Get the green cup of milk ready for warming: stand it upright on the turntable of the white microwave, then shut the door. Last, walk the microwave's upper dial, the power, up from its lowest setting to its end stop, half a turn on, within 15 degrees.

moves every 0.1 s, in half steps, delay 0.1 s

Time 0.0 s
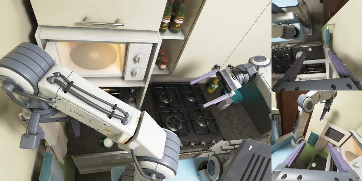C551 R567609341413533464454472584080e614589292 L462614299500600500401500485080e522589282

hold
R500504500 L500504500
R500518500e500518500 L500518500e500518500
R500538500e500536500 L500538500e501536499
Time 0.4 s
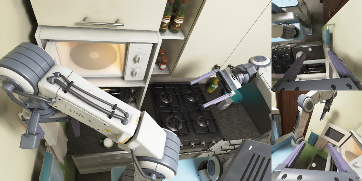C551 R567610341413533464454472584080e614589292 L462615299500600500401500485080e523589282

R500558500e500552500 L500556500e503552500
R500566500e500558500 L500566500e504558499
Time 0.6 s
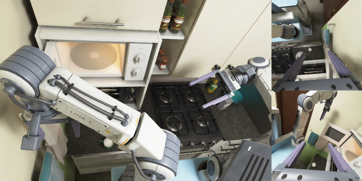C551 R567613341413533464454472584080e614593292 L462618299500600500401500485080e523592282

R500566500e500558500 L500566500e504558499
R500562500e500558500 L500562500e503558500
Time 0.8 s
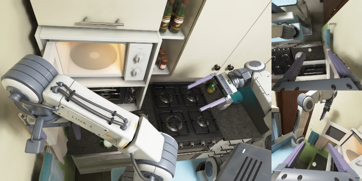C551 R567618341413533464454472584080e614597292 L462623299500600500401500485080e523597282

R500554500e500558500 L500554500e499558501
R500540500e500554500 L500540500e493554501
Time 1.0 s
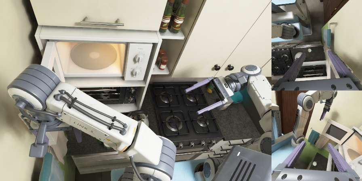C551 R567623342413533464454472584080e614602292 L462628299500600500401500485080e523602282

hold
hold
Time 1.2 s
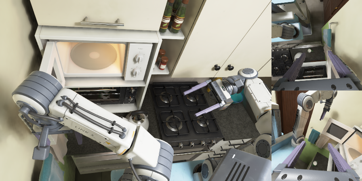C551 R567626342413533464455472584080e614606292 L462631299500600500401500485080e523605282

hold
hold
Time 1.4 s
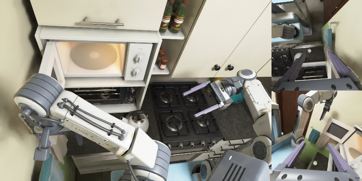C551 R567627342413533464454472584080e614606292 L462632299500600500401500485080e522606282

hold
R500500500
hold
L500504503499502501500
L501512507496504501500
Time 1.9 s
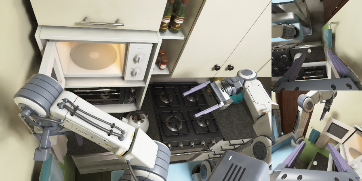C551 R567627342413533464454472584080e614606292 L462632299500600500401500485080e522606282

L503530517490508504500
L506554531483514506500
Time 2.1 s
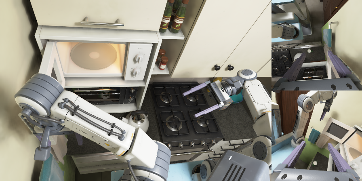C551 R567627341413533464454472584080e614606292 L462633300499600499401499486080e523606282

L507580547475522508500
L510602558467528513500
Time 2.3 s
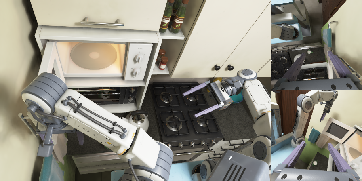C551 R567627341413533464454472584080e614606292 L462637302498600494401497490080e525606281

L511616565463534517500
L513626566462536518500
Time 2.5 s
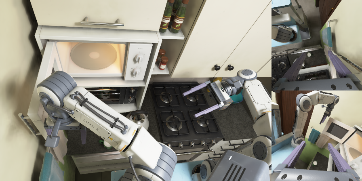C551 R567627342413533464454472584080e614606292 L463645307494599485400494498080e526606280

L515628566463538520500
L517630565463538520500
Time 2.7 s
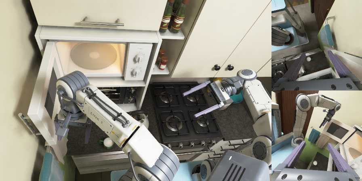C551 R567627342413533464454472584080e614606292 L464655312487596476401489509080e526606279

L518630564465538521500
L520632562465538521500
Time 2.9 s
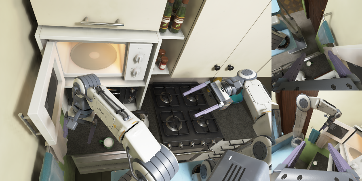C551 R567627341413533464454472584080e614606292 L465665317479592468403485520080e524606281

L521632561466538523500
L523632559467540521500
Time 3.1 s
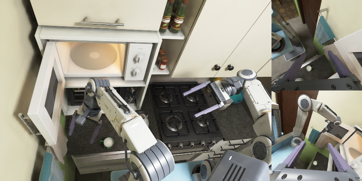C551 R567627342413533464454472584080e614606292 L467675322470587461407482531080e521606286

L524632558469542523500
L527634555469542523500
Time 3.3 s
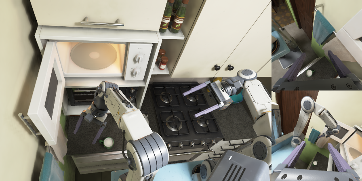C551 R567627342413533464454472584080e614606292 L468686327461581457412480543080e519607293

L528634554470542524500
L531636551470544524500
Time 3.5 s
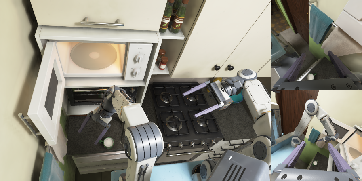C551 R567627341413533464455472584080e614606292 L470696331451574455419479554080e518609303

L532634550472546523500
L537636545473548524500
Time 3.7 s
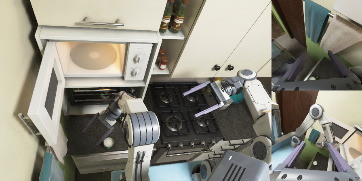C551 R567627342413533464455472584080e614606292 L473707335441567456427479565080e519613315

L540634542475548523500
L544636541476550524500
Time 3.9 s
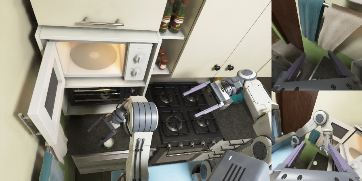C551 R567627342413533464455472584080e614606292 L475717339431559459438480575080e522620328

L547634538477552523500
L552634535477554523500
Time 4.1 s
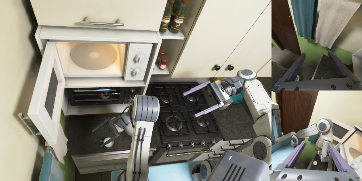C551 R567627342413533464454472584080e614606292 L479728342422552465450481584080e528629339

L558632533480556523500
L564632530482560521500
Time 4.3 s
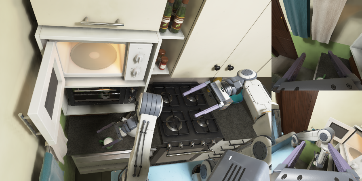C551 R567627342413533464454472584080e614606292 L483738345414545474464484592080e537641348

L569630524484562521500
L575628521484566521500
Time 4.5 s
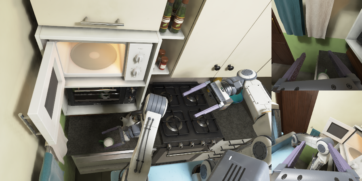C551 R567627342413533464454472584080e614606292 L488748347409538486480487597080e547654353

L581624516486568520500
L585618514487568518500
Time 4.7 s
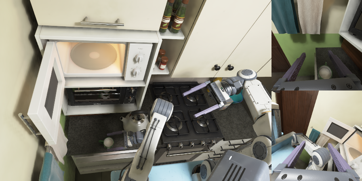C551 R567627342413533464454472584080e614606292 L492756349406534497493490599080e553661354

L581608510490564516500
L572592507491556514500
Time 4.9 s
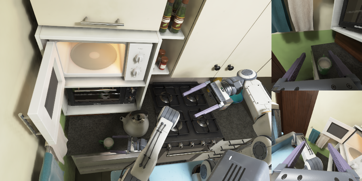C551 R567627342413533464454472584080e614606292 L500768350405527517516495598080e570681349

L557574503494546511500
L540552503496534507500
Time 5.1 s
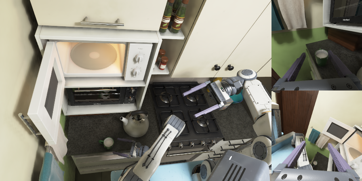C551 R567627342413533464454472584080e614606292 L506775351408524531532498595080e578691344

L524534501497522503500
hold
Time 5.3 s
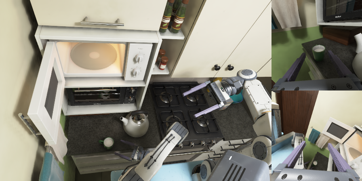C551 R567627342413533464454472584080e614606292 L509779351411522539540499592080e581695341

L506508500
hold
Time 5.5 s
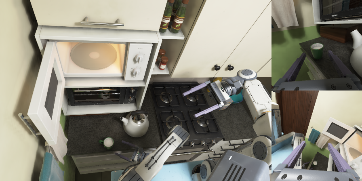C551 R567627342413533464454472584080e614606292 L510780351412522542543500590080e582696340

hold
hold
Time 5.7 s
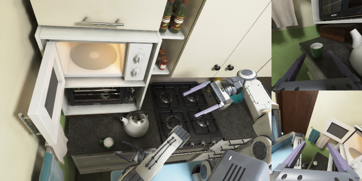C551 R567627342413533464454472584080e614606292 L510781351412523542543500590080e582696340

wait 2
L493504504501500501500
L483510508
L465524518501500504500
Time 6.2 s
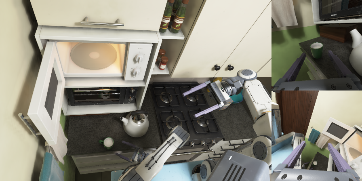C551 R567627341413533464454472584080e614606292 L510781351412522542543500590080e581697340

L449534525503500506500
L438538528504500507500
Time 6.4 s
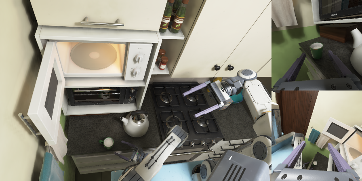C551 R567627341413533464454472584080e614606292 L507783353412521542543500590080e577700343

L433536530503500506500
L438530528501500504500
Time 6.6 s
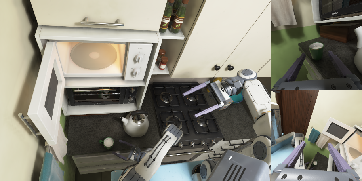C551 R567627342413533464455472584080e614606292 L502786355411519542543500590080e571705347

L441522528
L443516528
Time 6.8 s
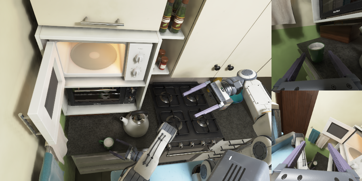C551 R567627342413533464455472584080e614606292 L497788357411518542543500590080e565707351

L443512525
L452510523
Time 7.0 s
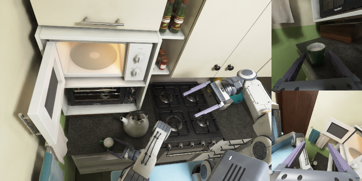C551 R567627342413533464455472584080e614606292 L493789359411518542543500590080e558709354

L462508518
L476504510
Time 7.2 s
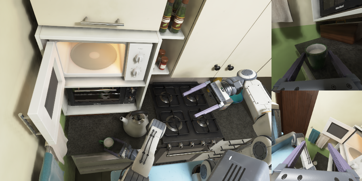C551 R567627342413533464455472584080e614606292 L489790361411518542543500590080e553709356

L487502504
hold
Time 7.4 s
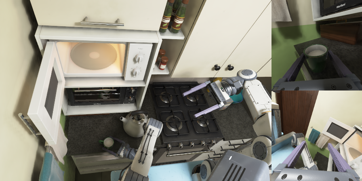C551 R567627342413533464455472584080e614606292 L487791362411518542543500590080e551709357

hold
hold
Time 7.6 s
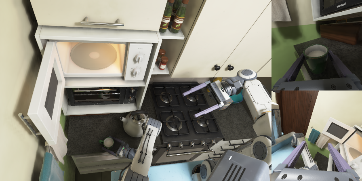C551 R567627342413533464454472584080e614606292 L487791362411518542543500590080e551710357

L500500500501500501460
L500500500500500500460
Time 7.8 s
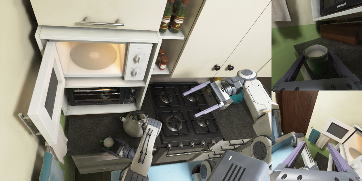C551 R567627342413533464454472584080e614606292 L487791362411518542543500590079e551710357

L500500500500500500460
L500500500500500500490
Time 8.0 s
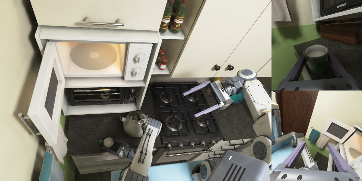C551 R567627342413533464454472584080e614606292 L487791362411517542543500590068e551710357

L500500500500500500490
L500500500500500500490
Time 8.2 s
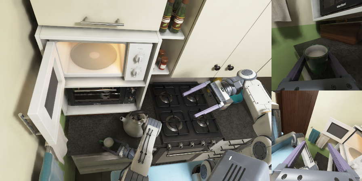C551 R567627342413533464454472584080e614606292 L487791362411517542543500590068e551710357

hold
hold
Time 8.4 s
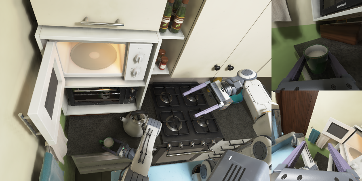C551 R567627342413533464454472584080e614606292 L487791362411518542543500590068e551710357

hold
hold
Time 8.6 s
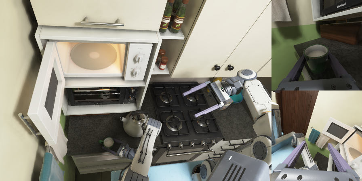C551 R567627342413533464454472584080e614606292 L487791362411517542543500590068e551710357

L501490501
L503478503
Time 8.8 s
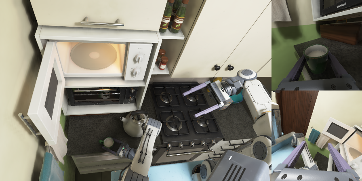C551 R567627342413533464454472584080e614606292 L487791362411517542543500590068e551710357

L504454507500502500500
L503430514
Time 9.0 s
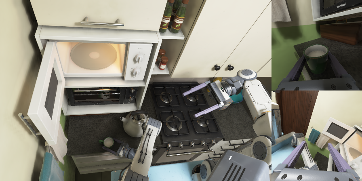C551 R567627342413533464454472584080e614606292 L487789362411518542543500590068e552707357

L500402525501504501500
L494380537501504501500
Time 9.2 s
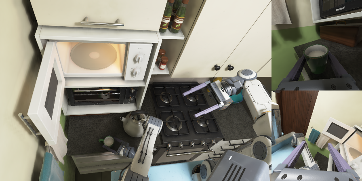C551 R567627342413533464454472584080e614606292 L487784363412518543544500590068e551701359

L489366545501506501500
L487358549501506501500
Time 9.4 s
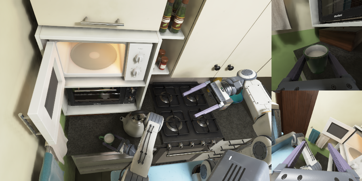C551 R567627342413533464454472584080e614606292 L487774366412518544545500589068e549690360

L487354552501508501500
L490352552500508503500
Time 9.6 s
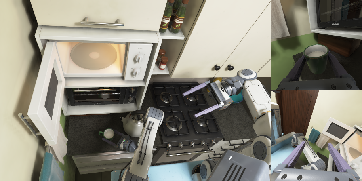C551 R567627342413533464454472584080e614606292 L486764370413518546547500589068e546679361

L491350548499508501500
L491350545500508500500
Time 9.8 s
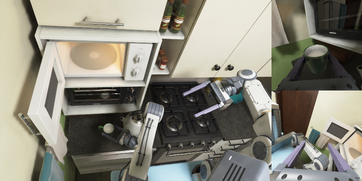C551 R567627342413533464454472584080e614606292 L485752375414518548549500587068e543666359

L496350541500510500500
L499348538501510501500
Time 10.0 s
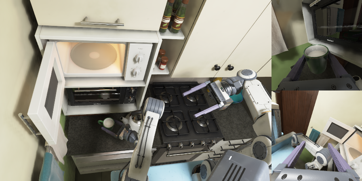C551 R567627342413532464454472584080e614606292 L484741378415518550550500586068e540653354

L506348534501512501500
L513346530501512501500
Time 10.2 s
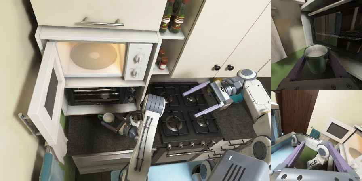C551 R567627342413533464454472584080e614606292 L484729381417518552553500585068e537641348

L521346524501512501500
L528346520501514501500
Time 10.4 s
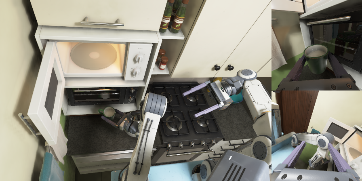C551 R567627342413533464454472584080e614606292 L485717384418518555556500583068e535630339

L535348516501516501500
L538348513500518500500
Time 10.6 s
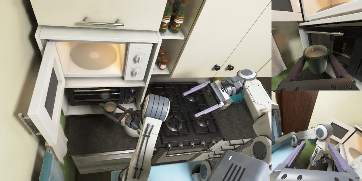C551 R567627342413533464454472584080e614606292 L487705385420518558559500581068e534621328

L540348511500522500500
L538348510500526500500
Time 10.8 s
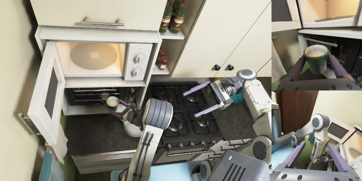C551 R567627342413533464454472584080e614606292 L491694386423518561562500578068e532613315

L534348511501532501500
L528352511501536501500
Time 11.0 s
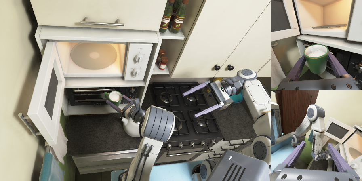C551 R567627342413533464454472584080e614606292 L493682387428518567568500574068e528609302

L520366511501538501500
L514384509501536501500
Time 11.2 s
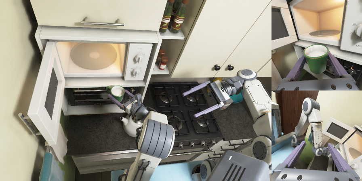C551 R567627342413533464454472584080e614606292 L496671388434518573575500567068e525606288

L510412507501528501500
L507440504501520501500
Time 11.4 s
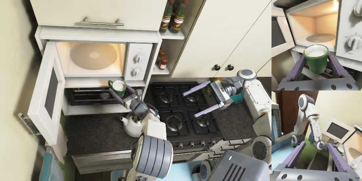C551 R567627342413533464454472584080e614606292 L497662389442518579581500559068e523606279

L504466501
hold
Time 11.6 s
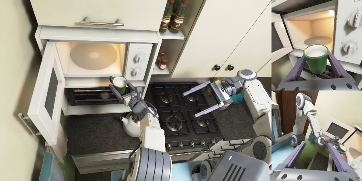C551 R567627342413533464454472584080e614606292 L497657389446517582584500555068e522606275

L500492500
hold
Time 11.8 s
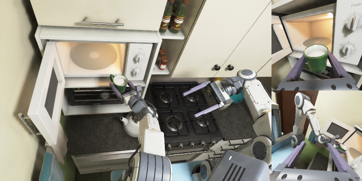C551 R567627342413533464454472584080e614606292 L497656389447517583584500554068e522606274

hold
hold
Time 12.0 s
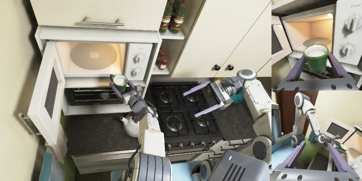C551 R567627342413533464454472584080e614606292 L497656389447517583584500554068e522606275

L496500507
L490500516
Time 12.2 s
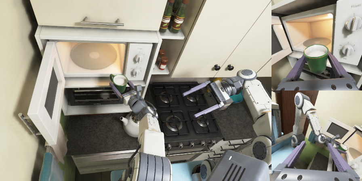C551 R567627342413533464454472584080e614606292 L497656389447517583584500554068e522606275

L479500532
L470498549
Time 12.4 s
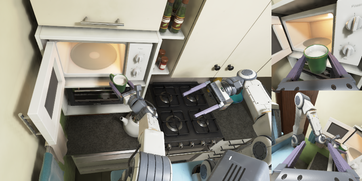C551 R567627342413533464454472584080e614606292 L496656391447517583584500554068e523606277

L456498569
L446498588
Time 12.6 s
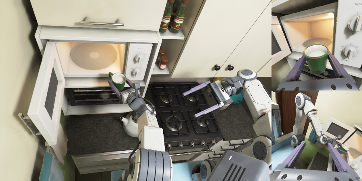C551 R567627342413533464455472584080e614606292 L494656395447517583584500554068e523606281

L436498600
L432498607
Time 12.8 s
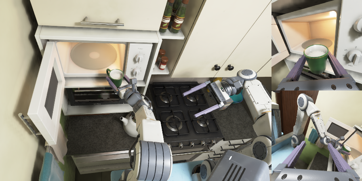C551 R567627342413533464455472584080e614606292 L490656402447517583584500554068e523606288

L429498610
L428498612
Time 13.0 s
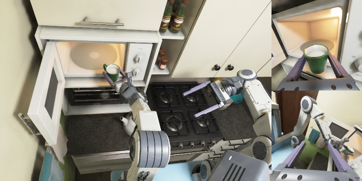C551 R567627342413533464455472584080e614606292 L484656410447517583584500554068e522607296

L428498612
L428498612
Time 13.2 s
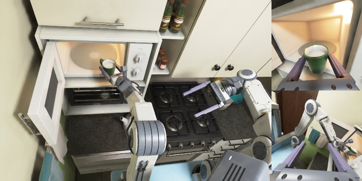C551 R567627342413533464455472584080e614606292 L479656419447517583584500554068e520609305

L428498612
L431498612
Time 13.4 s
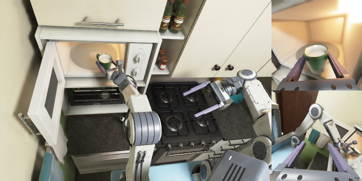C551 R567627342413533464455472584080e614606292 L473656428447518583584500554068e518612312

L432498607
L436498600
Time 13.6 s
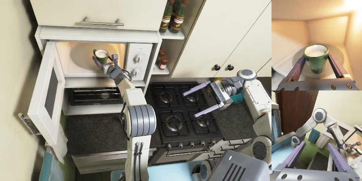C551 R567627342413533464455472584080e614606292 L468656436447518583584500554068e515616320

L446500585
L457502568
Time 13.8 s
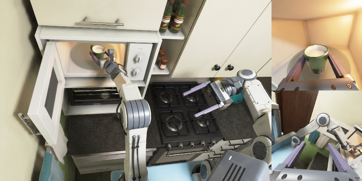C551 R567627342413533464455472584080e614606292 L463656444447518583584500554068e512620326

L473508547
L484514530
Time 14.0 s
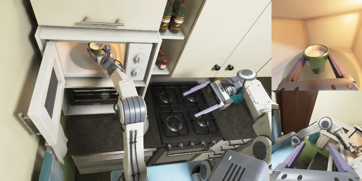C551 R567627342413533464455472584080e614606292 L459657450447517583584500554068e510623330

L491520514
L497520506
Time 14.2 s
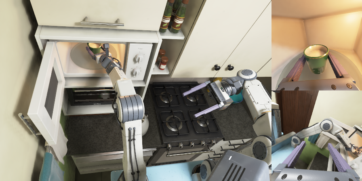C551 R567627342413533464455472584080e614606292 L458658452447517583584500554068e510624332

L499514501
hold
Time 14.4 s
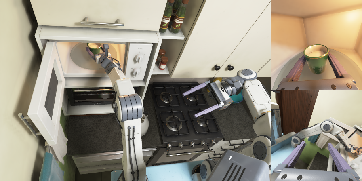C551 R567627342413533464454472584080e614606292 L458660452447517583584500554068e510625332

hold
hold
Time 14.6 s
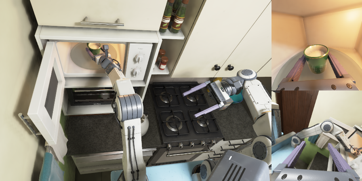C551 R567627342413533464454472584080e614606292 L458660452447517583584500554068e509625332

hold
L501502499500500500512
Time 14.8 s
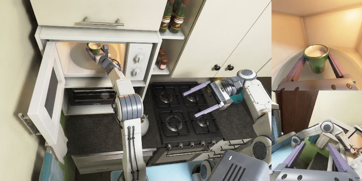C551 R567627342413533464454472584080e614606292 L458660452447517583584500554068e509625332

hold
hold
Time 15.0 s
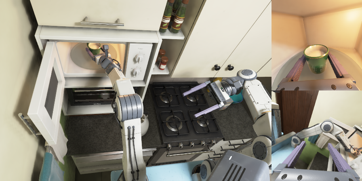C551 R567627342413533464454472584080e614606292 L458660452447517583584500554080e509625332

hold
L501498496
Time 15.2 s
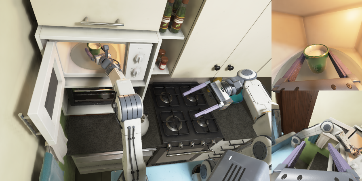C551 R567627342413533464454472584080e614606292 L458660452447517583584500554080e510625332

L507498487
L516494473
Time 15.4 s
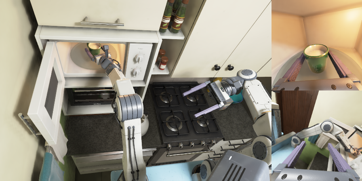C551 R567627342413533464454472584080e614606292 L458660452447517583584500554080e510624332

L528488455
L540486441
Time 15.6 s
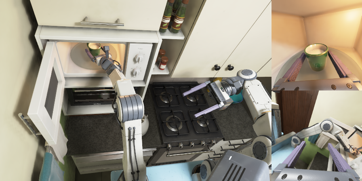C551 R567627342413533464454472584080e614606292 L460660449447517583584500554080e511623330

L545486429
L552488419
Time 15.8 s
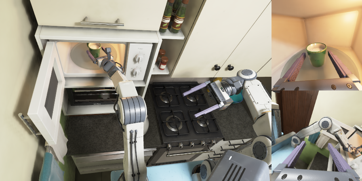C551 R567627342413533464454472584080e614606292 L463659444447517583584500554080e513619325

L560492407
L567494394
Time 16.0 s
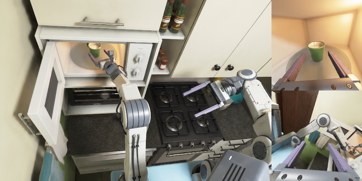C551 R567627342413533464454472584080e614606292 L467658437447517583584500554080e515615319

L572496386
L574498381
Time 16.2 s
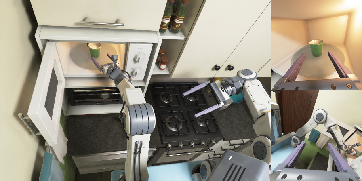C551 R567627342413533464454472584080e614606292 L471657431447517583585500553080e517614316

L575498380
L575498380
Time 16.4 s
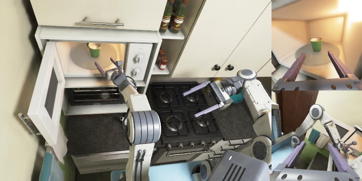C551 R567627342413533464454472584080e614606292 L479657419447517583585500553080e521609303

L575498380
L570500386
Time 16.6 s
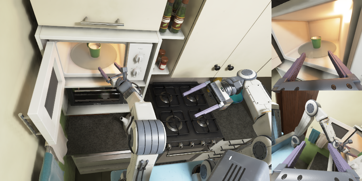C551 R567627342413533464454472584080e614606292 L485657410447517583585500553080e522607295

L562500398
L550500419
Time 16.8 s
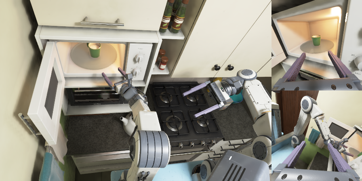C551 R567627341413533464454472584080e614606292 L490657401447517583585500553080e523606287

L535500442
L523500463
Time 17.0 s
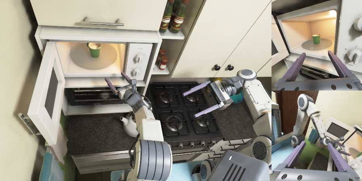C551 R567627341413533464454472584080e614606292 L494657396447517583584500553080e523606281

L511500480499500499500
hold
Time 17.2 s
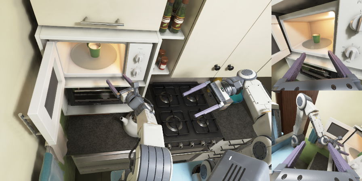C551 R567627342413533464454472584080e614606292 L495657394447517583584500553080e523606279

hold
hold
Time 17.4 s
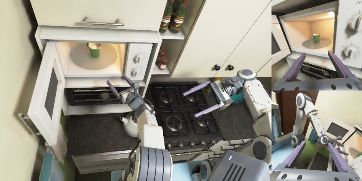C551 R567627342413533464454472584080e614606292 L495657393447517583584500554080e523606279

hold
R497502503504500499460 L490496499499500501460
R493506507510502499460 L475494497496500501460
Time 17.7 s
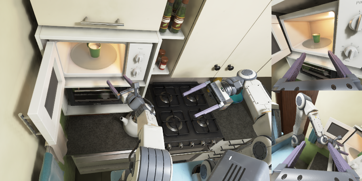C551 R567627342413533464454472584072e614606292 L495657393447518583584500553068e523606278

R486512517520504497460 L446486491490498504460
R477520525530506496500 L419478487484498504460
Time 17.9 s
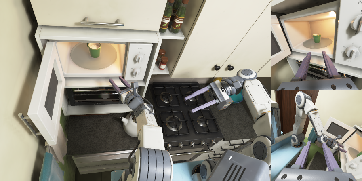C551 R567628343413535466455469584038e614606291 L492656393447519583584502554028e523606277

R469528540542508494500 L394466479480498506500
R460536551555510493500 L378450474477498506500
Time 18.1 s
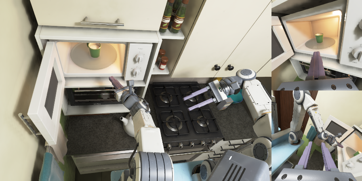C551 R564630345413539471456461581032e614606291 L484654392446522581584505554000e524606275

R452542565569512490500 L377428473480502508500
R446546576579514489500 L384408477486506511500
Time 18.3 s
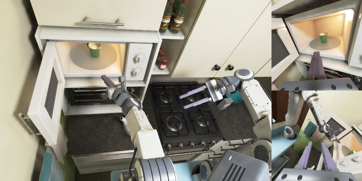C551 R561633350413545480457449575032e615606289 L474650390446526580584510554000e526607272

R445546583586514487500 L394392484493510516500
R446544588588514486500 L402380490499510518500
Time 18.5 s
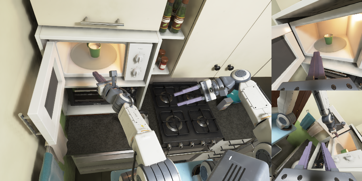C551 R556636356414550494458435563032e615607286 L466642388447526580585515551000e528607272

R449540588586514485500 L405374496499508521500
R452534585585514483500 L405374498497506523500
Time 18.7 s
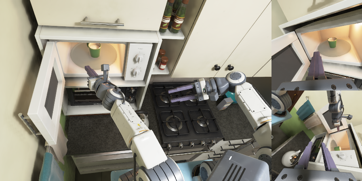C551 R552640363416553509457423548032e616607284 L458632388448524582585519549000e529607273

R456530581582512483500 L400380498493504521500
R456524578579512483500 L394388496487500518500
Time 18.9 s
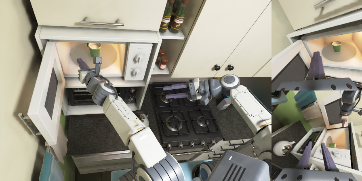C551 R549642369419553524455417532032e618607283 L451622388448521583585525547000e528606276

R460520573576512480500 L388398487476498516500
R460516571575512479500 L387410477466498511500
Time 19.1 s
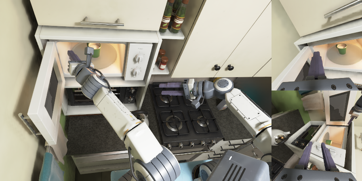C551 R545644375422550537452414515032e619607283 L443614388447523582584531545000e524606281

R465512564568514477500 L402430462453504504500
R466508557562514477500 L424448449446510497500
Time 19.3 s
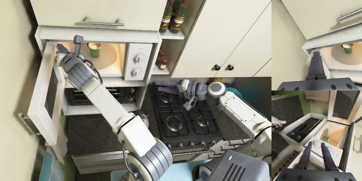C551 R542645380426546549447415500032e621607283 L434607386447531579583537541000e519606286

R467504552559514475500 L442472425445512484500
R467500549559516472500 L455496398446506469500
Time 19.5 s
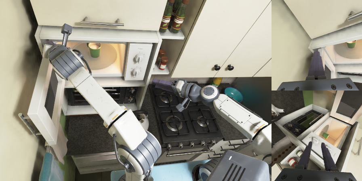C551 R540646385431542559441420489032e621607285 L429604381450544575585541533000e512607291

R470494544554514475500 L463516373451498459500
R474492531544512479500 L473526354458490455500
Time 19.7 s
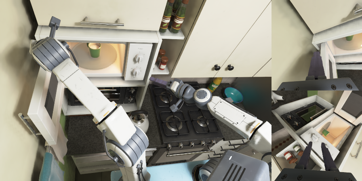C551 R537646388437538568435427480032e621607288 L425605372456558568589536527000e503610295

R480490523533510485500 L486532359465486459500
R486490517525508486500 L493536377475486466500
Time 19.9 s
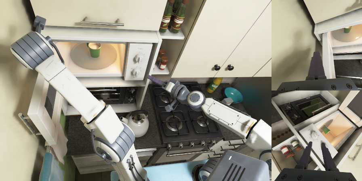C551 R535645390440533573431433474032e620606290 L423607361461570560592528527000e496612297

R489492514520508486500 L499544414482490476500
R489494514520510486500 L500554452
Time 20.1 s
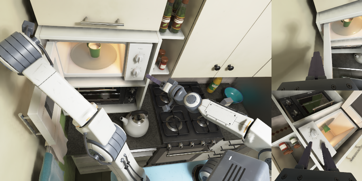C551 R534644392443531576428437472032e619606291 L423610352465576555593523529000e493613296

R484492516524512482500 L501556479
R477488523535518470500 L501552493
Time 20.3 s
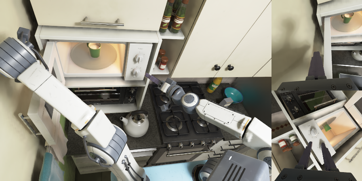C551 R533644393447529580424442471032e618606293 L423615350466578553593521529000e496611294

R470478524545524460500 L501540499
R465472524551530452500 L501524499
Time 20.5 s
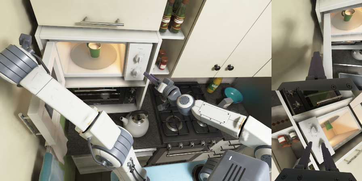C551 R531643395454525585418452469032e615606296 L423618350466578553594521529000e500610292

R463466520552532451500
R465464515548534452500
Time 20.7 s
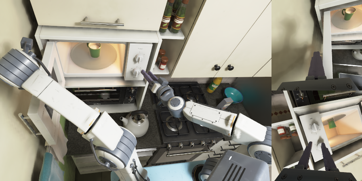C551 R528640397464518592410468471032e609606299 L423620350466578553593521529000e501610291

R467466510543532458500
R475470506534528463500
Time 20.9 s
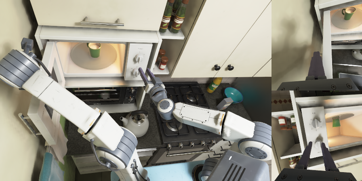C551 R526637398474510596404483476032e602607302 L423620350466578553593521529000e501610291

R480476503527520470500
R487482501520514480500
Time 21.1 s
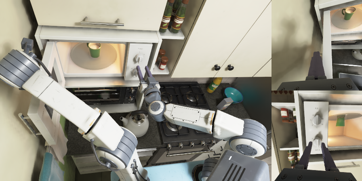C551 R524635398481504598402494482032e597608304 L423620350466578553593521529000e501610291

R492488500513510487500
L500500500
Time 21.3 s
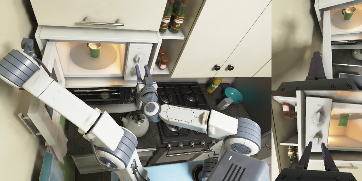C551 R523634398485501599401499485032e595609305 L423620350466578553593521529000e501610291

hold
hold
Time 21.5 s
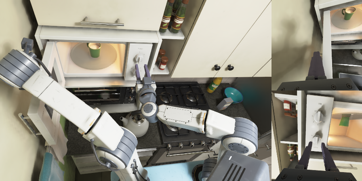C551 R523634398486500599401500486032e594609305 L423620350466578553593521529000e501610291

hold
L510500501
L525502503501500499500
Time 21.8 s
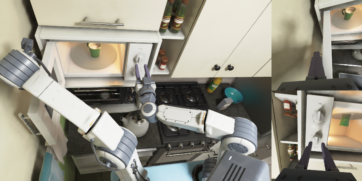C551 R523634398486500599401500486032e594609305 L423620350466578553593521529000e501610291

L554500509503500497500
L581500513504502496500
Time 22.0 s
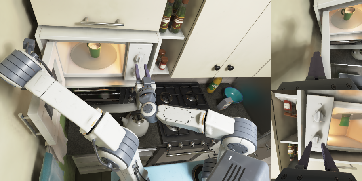C551 R523634398486500599401500486032e594609305 L426620350467578553594520529000e504609290

L612500521507502496500
L630500531511504497500
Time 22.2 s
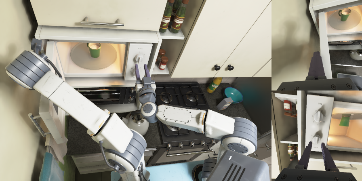C551 R523634398486500599401500486032e594609305 L433620352468578554594519529000e510607288

L640500544516506496500
L643500558518508496500
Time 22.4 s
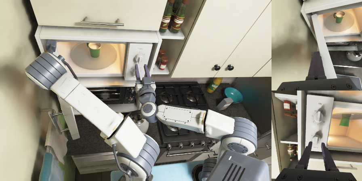C551 R523634398486500599401500486032e594609305 L444620354469576557594517528000e519606284

L636500574523510494500
L630500585525512494500
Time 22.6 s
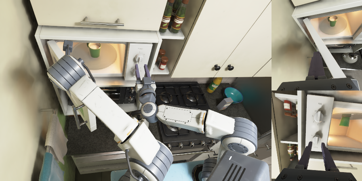C551 R523634398486500599401500486032e594609305 L455620360471573562595515527000e525606280

L623500598530514496500
L614500606534514494500
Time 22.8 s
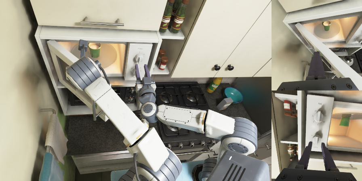C551 R523634398486500599401500486032e594609305 L464620367474568568596512525000e529606276

L603500618535514493500
L592498623535514493500
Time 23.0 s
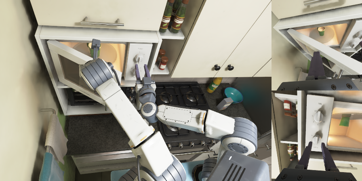C551 R523634398486500599401500486032e594609305 L473620376477562575597508522000e530607274

L576500622533512493500
L565500613530510496500
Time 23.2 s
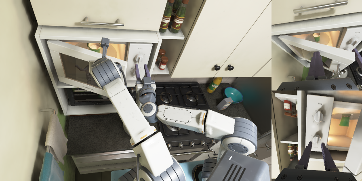C551 R523634398486500599401500486032e594609305 L479620385481556581598504519000e528607274

L552498598524508496500
L541498584520508497500
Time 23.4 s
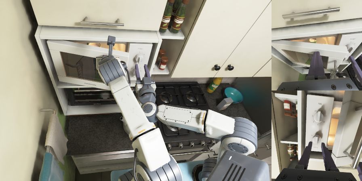C551 R523634398486500599401500486032e594609305 L484620394484550585598502518000e526606276

L530500572514506497500
L523500562510504499500
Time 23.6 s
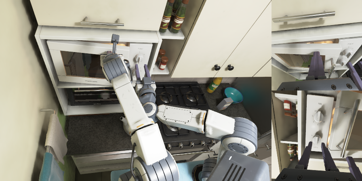C551 R523634398486500599401500486032e594609305 L487620400486546588599501516000e525606278

L513500552
L504498544503502500500
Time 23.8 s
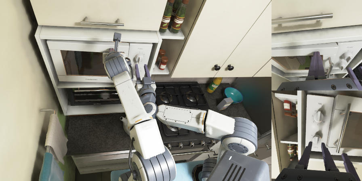C551 R523634398486500599401500486032e594609305 L488620404486545588599500515000e524606281

L500498534
L499498533
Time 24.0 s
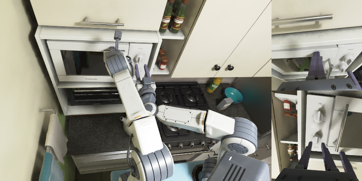C551 R523634397486500599401500486032e594609305 L488620405487545588599500515000e523606283

hold
hold
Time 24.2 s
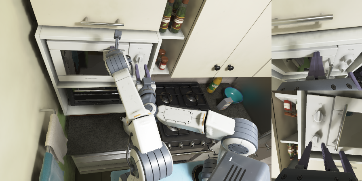C551 R523634397486500599401500486032e594609305 L488620406487545588599500515000e523606283

R500502506
hold
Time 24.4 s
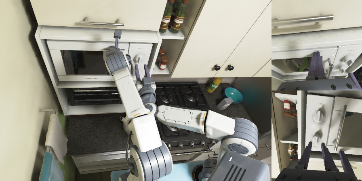C551 R523634397486500599401500486032e594609305 L488620406487545588599500515000e523606284

hold
hold
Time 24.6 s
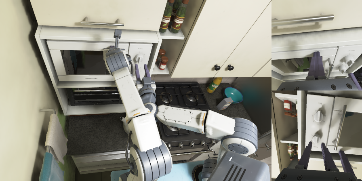C551 R523634398486500599401500486032e594609305 L488620407487545588599500515000e522606284

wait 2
R501502510 L503498508
R499502518 L504498496
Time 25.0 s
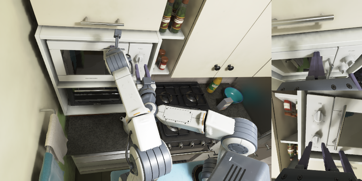C551 R523634398486500599401500486032e594609305 L488620407487545588599500515000e522606284

R499502530 L506492472
R496502538 L507480445504500501500
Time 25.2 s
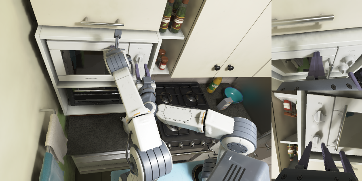C551 R523634400486500599401500486032e593610306 L488620407487544589599500515000e523606283

R496500541 L494448426506498503500
R496500541 L482416428510494507500
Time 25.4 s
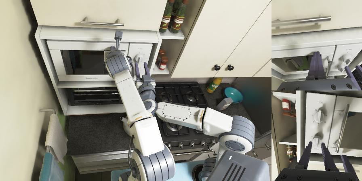C551 R522634403486500599401500486032e592610308 L489617401487543589599500515000e525606278

R496502535 L468386445518490510500
R497500528 L460372458527486513500
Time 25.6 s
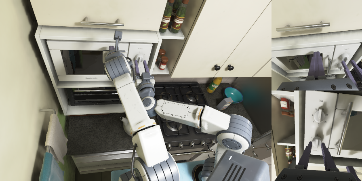C551 R522634406486500599401500486032e591611309 L486610396484540590599502517000e527606275

L459374467531486514500
R499500510500500500468 L462388473530486513540
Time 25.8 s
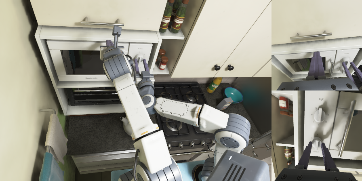C551 R522634408486500599401500486032e591611310 L483599393479532592598504521000e528607274

L470414479523488511540
L479442484516492507540
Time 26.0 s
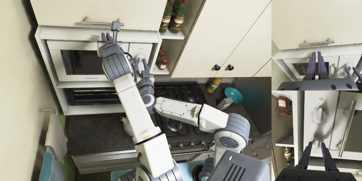C551 R522634408486500599401500486032e591611310 L481592391475524594597505525037e528607273

L487468493510496504540
R500500506500500500500 L494486497504498501534
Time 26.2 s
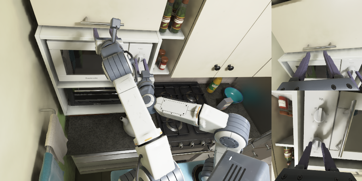C551 R521634408485500599401500485021e591611310 L479588390473521594596506526075e529607272

R501500504
hold
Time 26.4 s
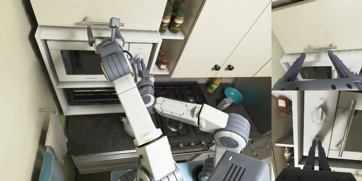C551 R521634408486500599401500486009e591611310 L479587390472520594596506527080e529607272

hold
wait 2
L499500501
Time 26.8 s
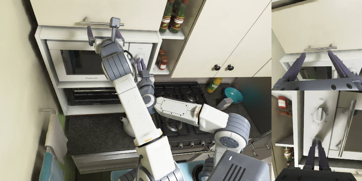C551 R522634408485500599401500485009e591611310 L479587390472520594596506527080e529607272

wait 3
R500500506497500517500
R500500506494500537500
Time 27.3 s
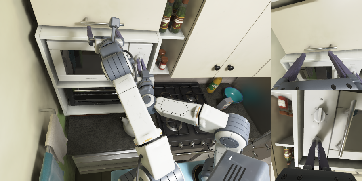C551 R522634408485500599401499485009e591611310 L479587390472520594596506527080e529607273

R500500506490500566500
R500500506486500593500
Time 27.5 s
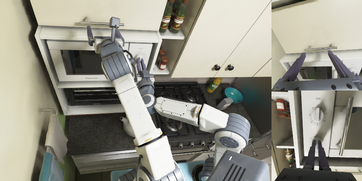C551 R521634408485500599402485486009e591611310 L479587390472520594596506527080e529607273

R500500506483500610500
R501500504481500620500
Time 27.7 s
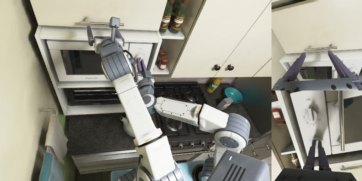C551 R521634408485500599410458487009e591611310 L479587390472520594596506527080e529607273

R501500504481500623500
R501500504481500623500
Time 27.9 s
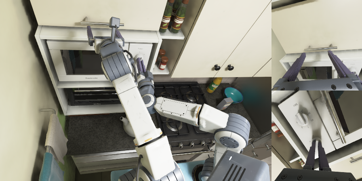C551 R521634408485500599428431489009e591611310 L479587390472520594596506527080e529607273

R501500504481500623500
R501500504481500623500
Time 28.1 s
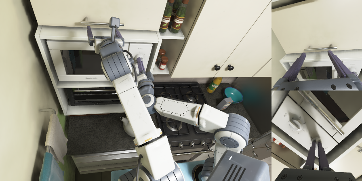C551 R521634408485500599454412493009e591611310 L479587390472520594596506527080e528607273

R501500504483500624500
R501500504481500626500
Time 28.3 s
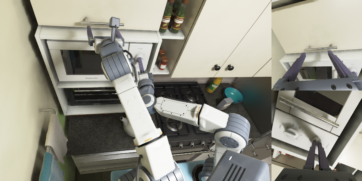C551 R521634408485500599477403496009e591611310 L479587390472520594596506527080e528607273

R501500504481500626500
R501500504481500626500
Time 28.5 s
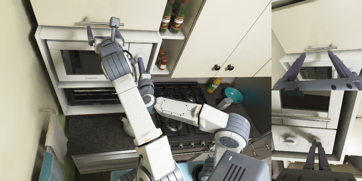C551 R521634408485500599518402502009e591611310 L479587390472520594596506527080e529607273

R501500504481500623500
R501500504481500623500
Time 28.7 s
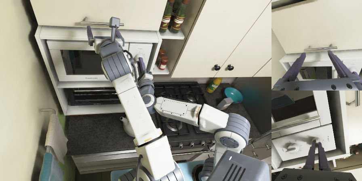C551 R521634408485500599549413507009e591611310 L479587390472520594596506527080e529607273

R501500504481500623500
R501500504481500623500
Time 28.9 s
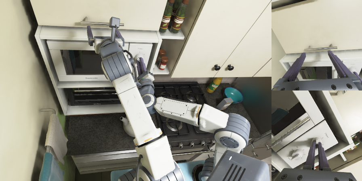C551 R521634408485500599574433511009e591611310 L479587390472520594596506527080e529607273

R501500504483500613500
R501500504484500600500
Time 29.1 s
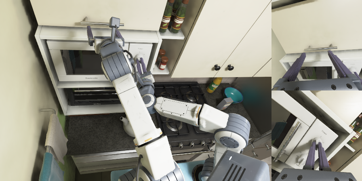C551 R521634408485500599591460513009e591611310 L479587390472520594596506527080e529607273

R501500504489500579500
R501502504491500559500
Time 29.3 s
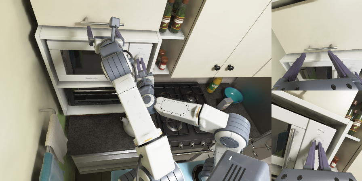C551 R521634408485500599598484514009e591611310 L479587390472520594596506527080e529607273

R501502504494500537500
hold
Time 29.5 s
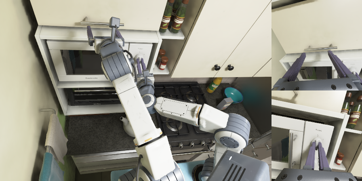C551 R521634408485500599599497515009e591611310 L479587390472520594596506527080e529607273

hold
hold
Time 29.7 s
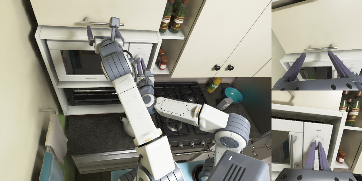C551 R522634408485500599599500515009e591611310 L479587390472520594596506527080e529607273

hold
R500502506500500500521
hold
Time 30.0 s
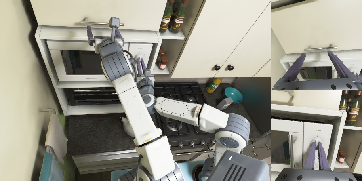C551 R522634408485500599599500515010e591611310 L479587390472520594596506527080e529607273

R493500504
hold
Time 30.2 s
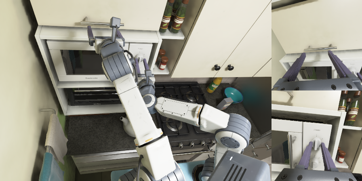C551 R522634408486500599599500514030e591611310 L479587390472520594596506527080e529607273

R497500503 L501500501
R499500493
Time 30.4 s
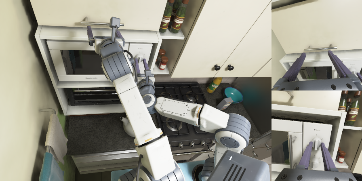C551 R522634408486500599599500514029e591611310 L479587390472520594596506527080e529607273

R500500480500500500540
R507500453500500500540 L500500500
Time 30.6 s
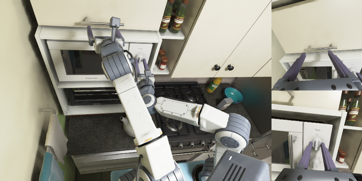C551 R522634407485500599599500515047e591611309 L479588390472520594596506527080e528607273

R511500426500500500533
R513500408
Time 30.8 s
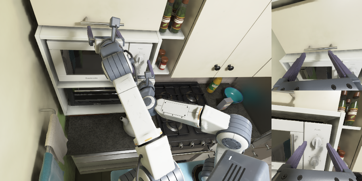C551 R522634404485500599599500515080e592610309 L479587390472520594596506527080e528607272

R513500405
R513500419
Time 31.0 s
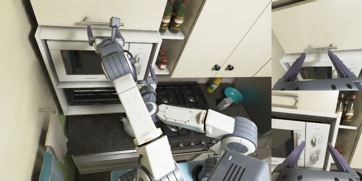C551 R523634397485500599599500515080e594609306 L479587390472520594596506527080e528607272

R510500442
R506500466
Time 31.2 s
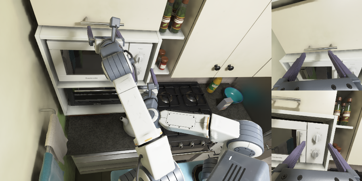C551 R524634389485500599599500515080e598608302 L479587390472520594596506527080e528607272

hold
hold
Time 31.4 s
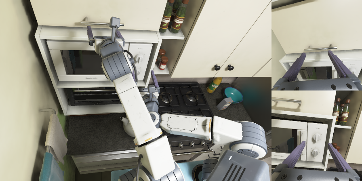C551 R525634387485500599599500515080e598608301 L479587390472520594596506527080e528607272

hold
hold
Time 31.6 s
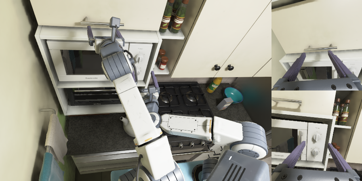C551 R525634387485500599599500515080e598608301 L479587390472520594596506527080e528607272

hold
hold
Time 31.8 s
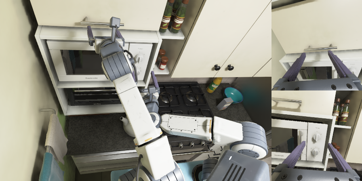C551 R525634387485500599599500515080e598608301 L479587390472520594596506527080e529607272

hold
hold
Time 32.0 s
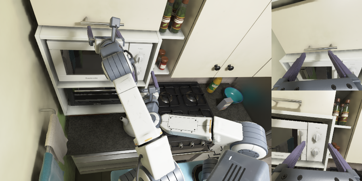C551 R525634387485500599599500515080e598608301 L479587390472520594596506527080e529607272

hold
hold
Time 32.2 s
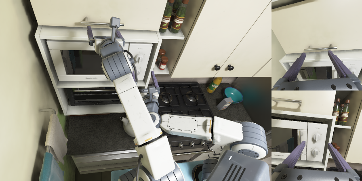C551 R525634387485500599599500515080e598608301 L479587390472520594596506527080e529607272

done
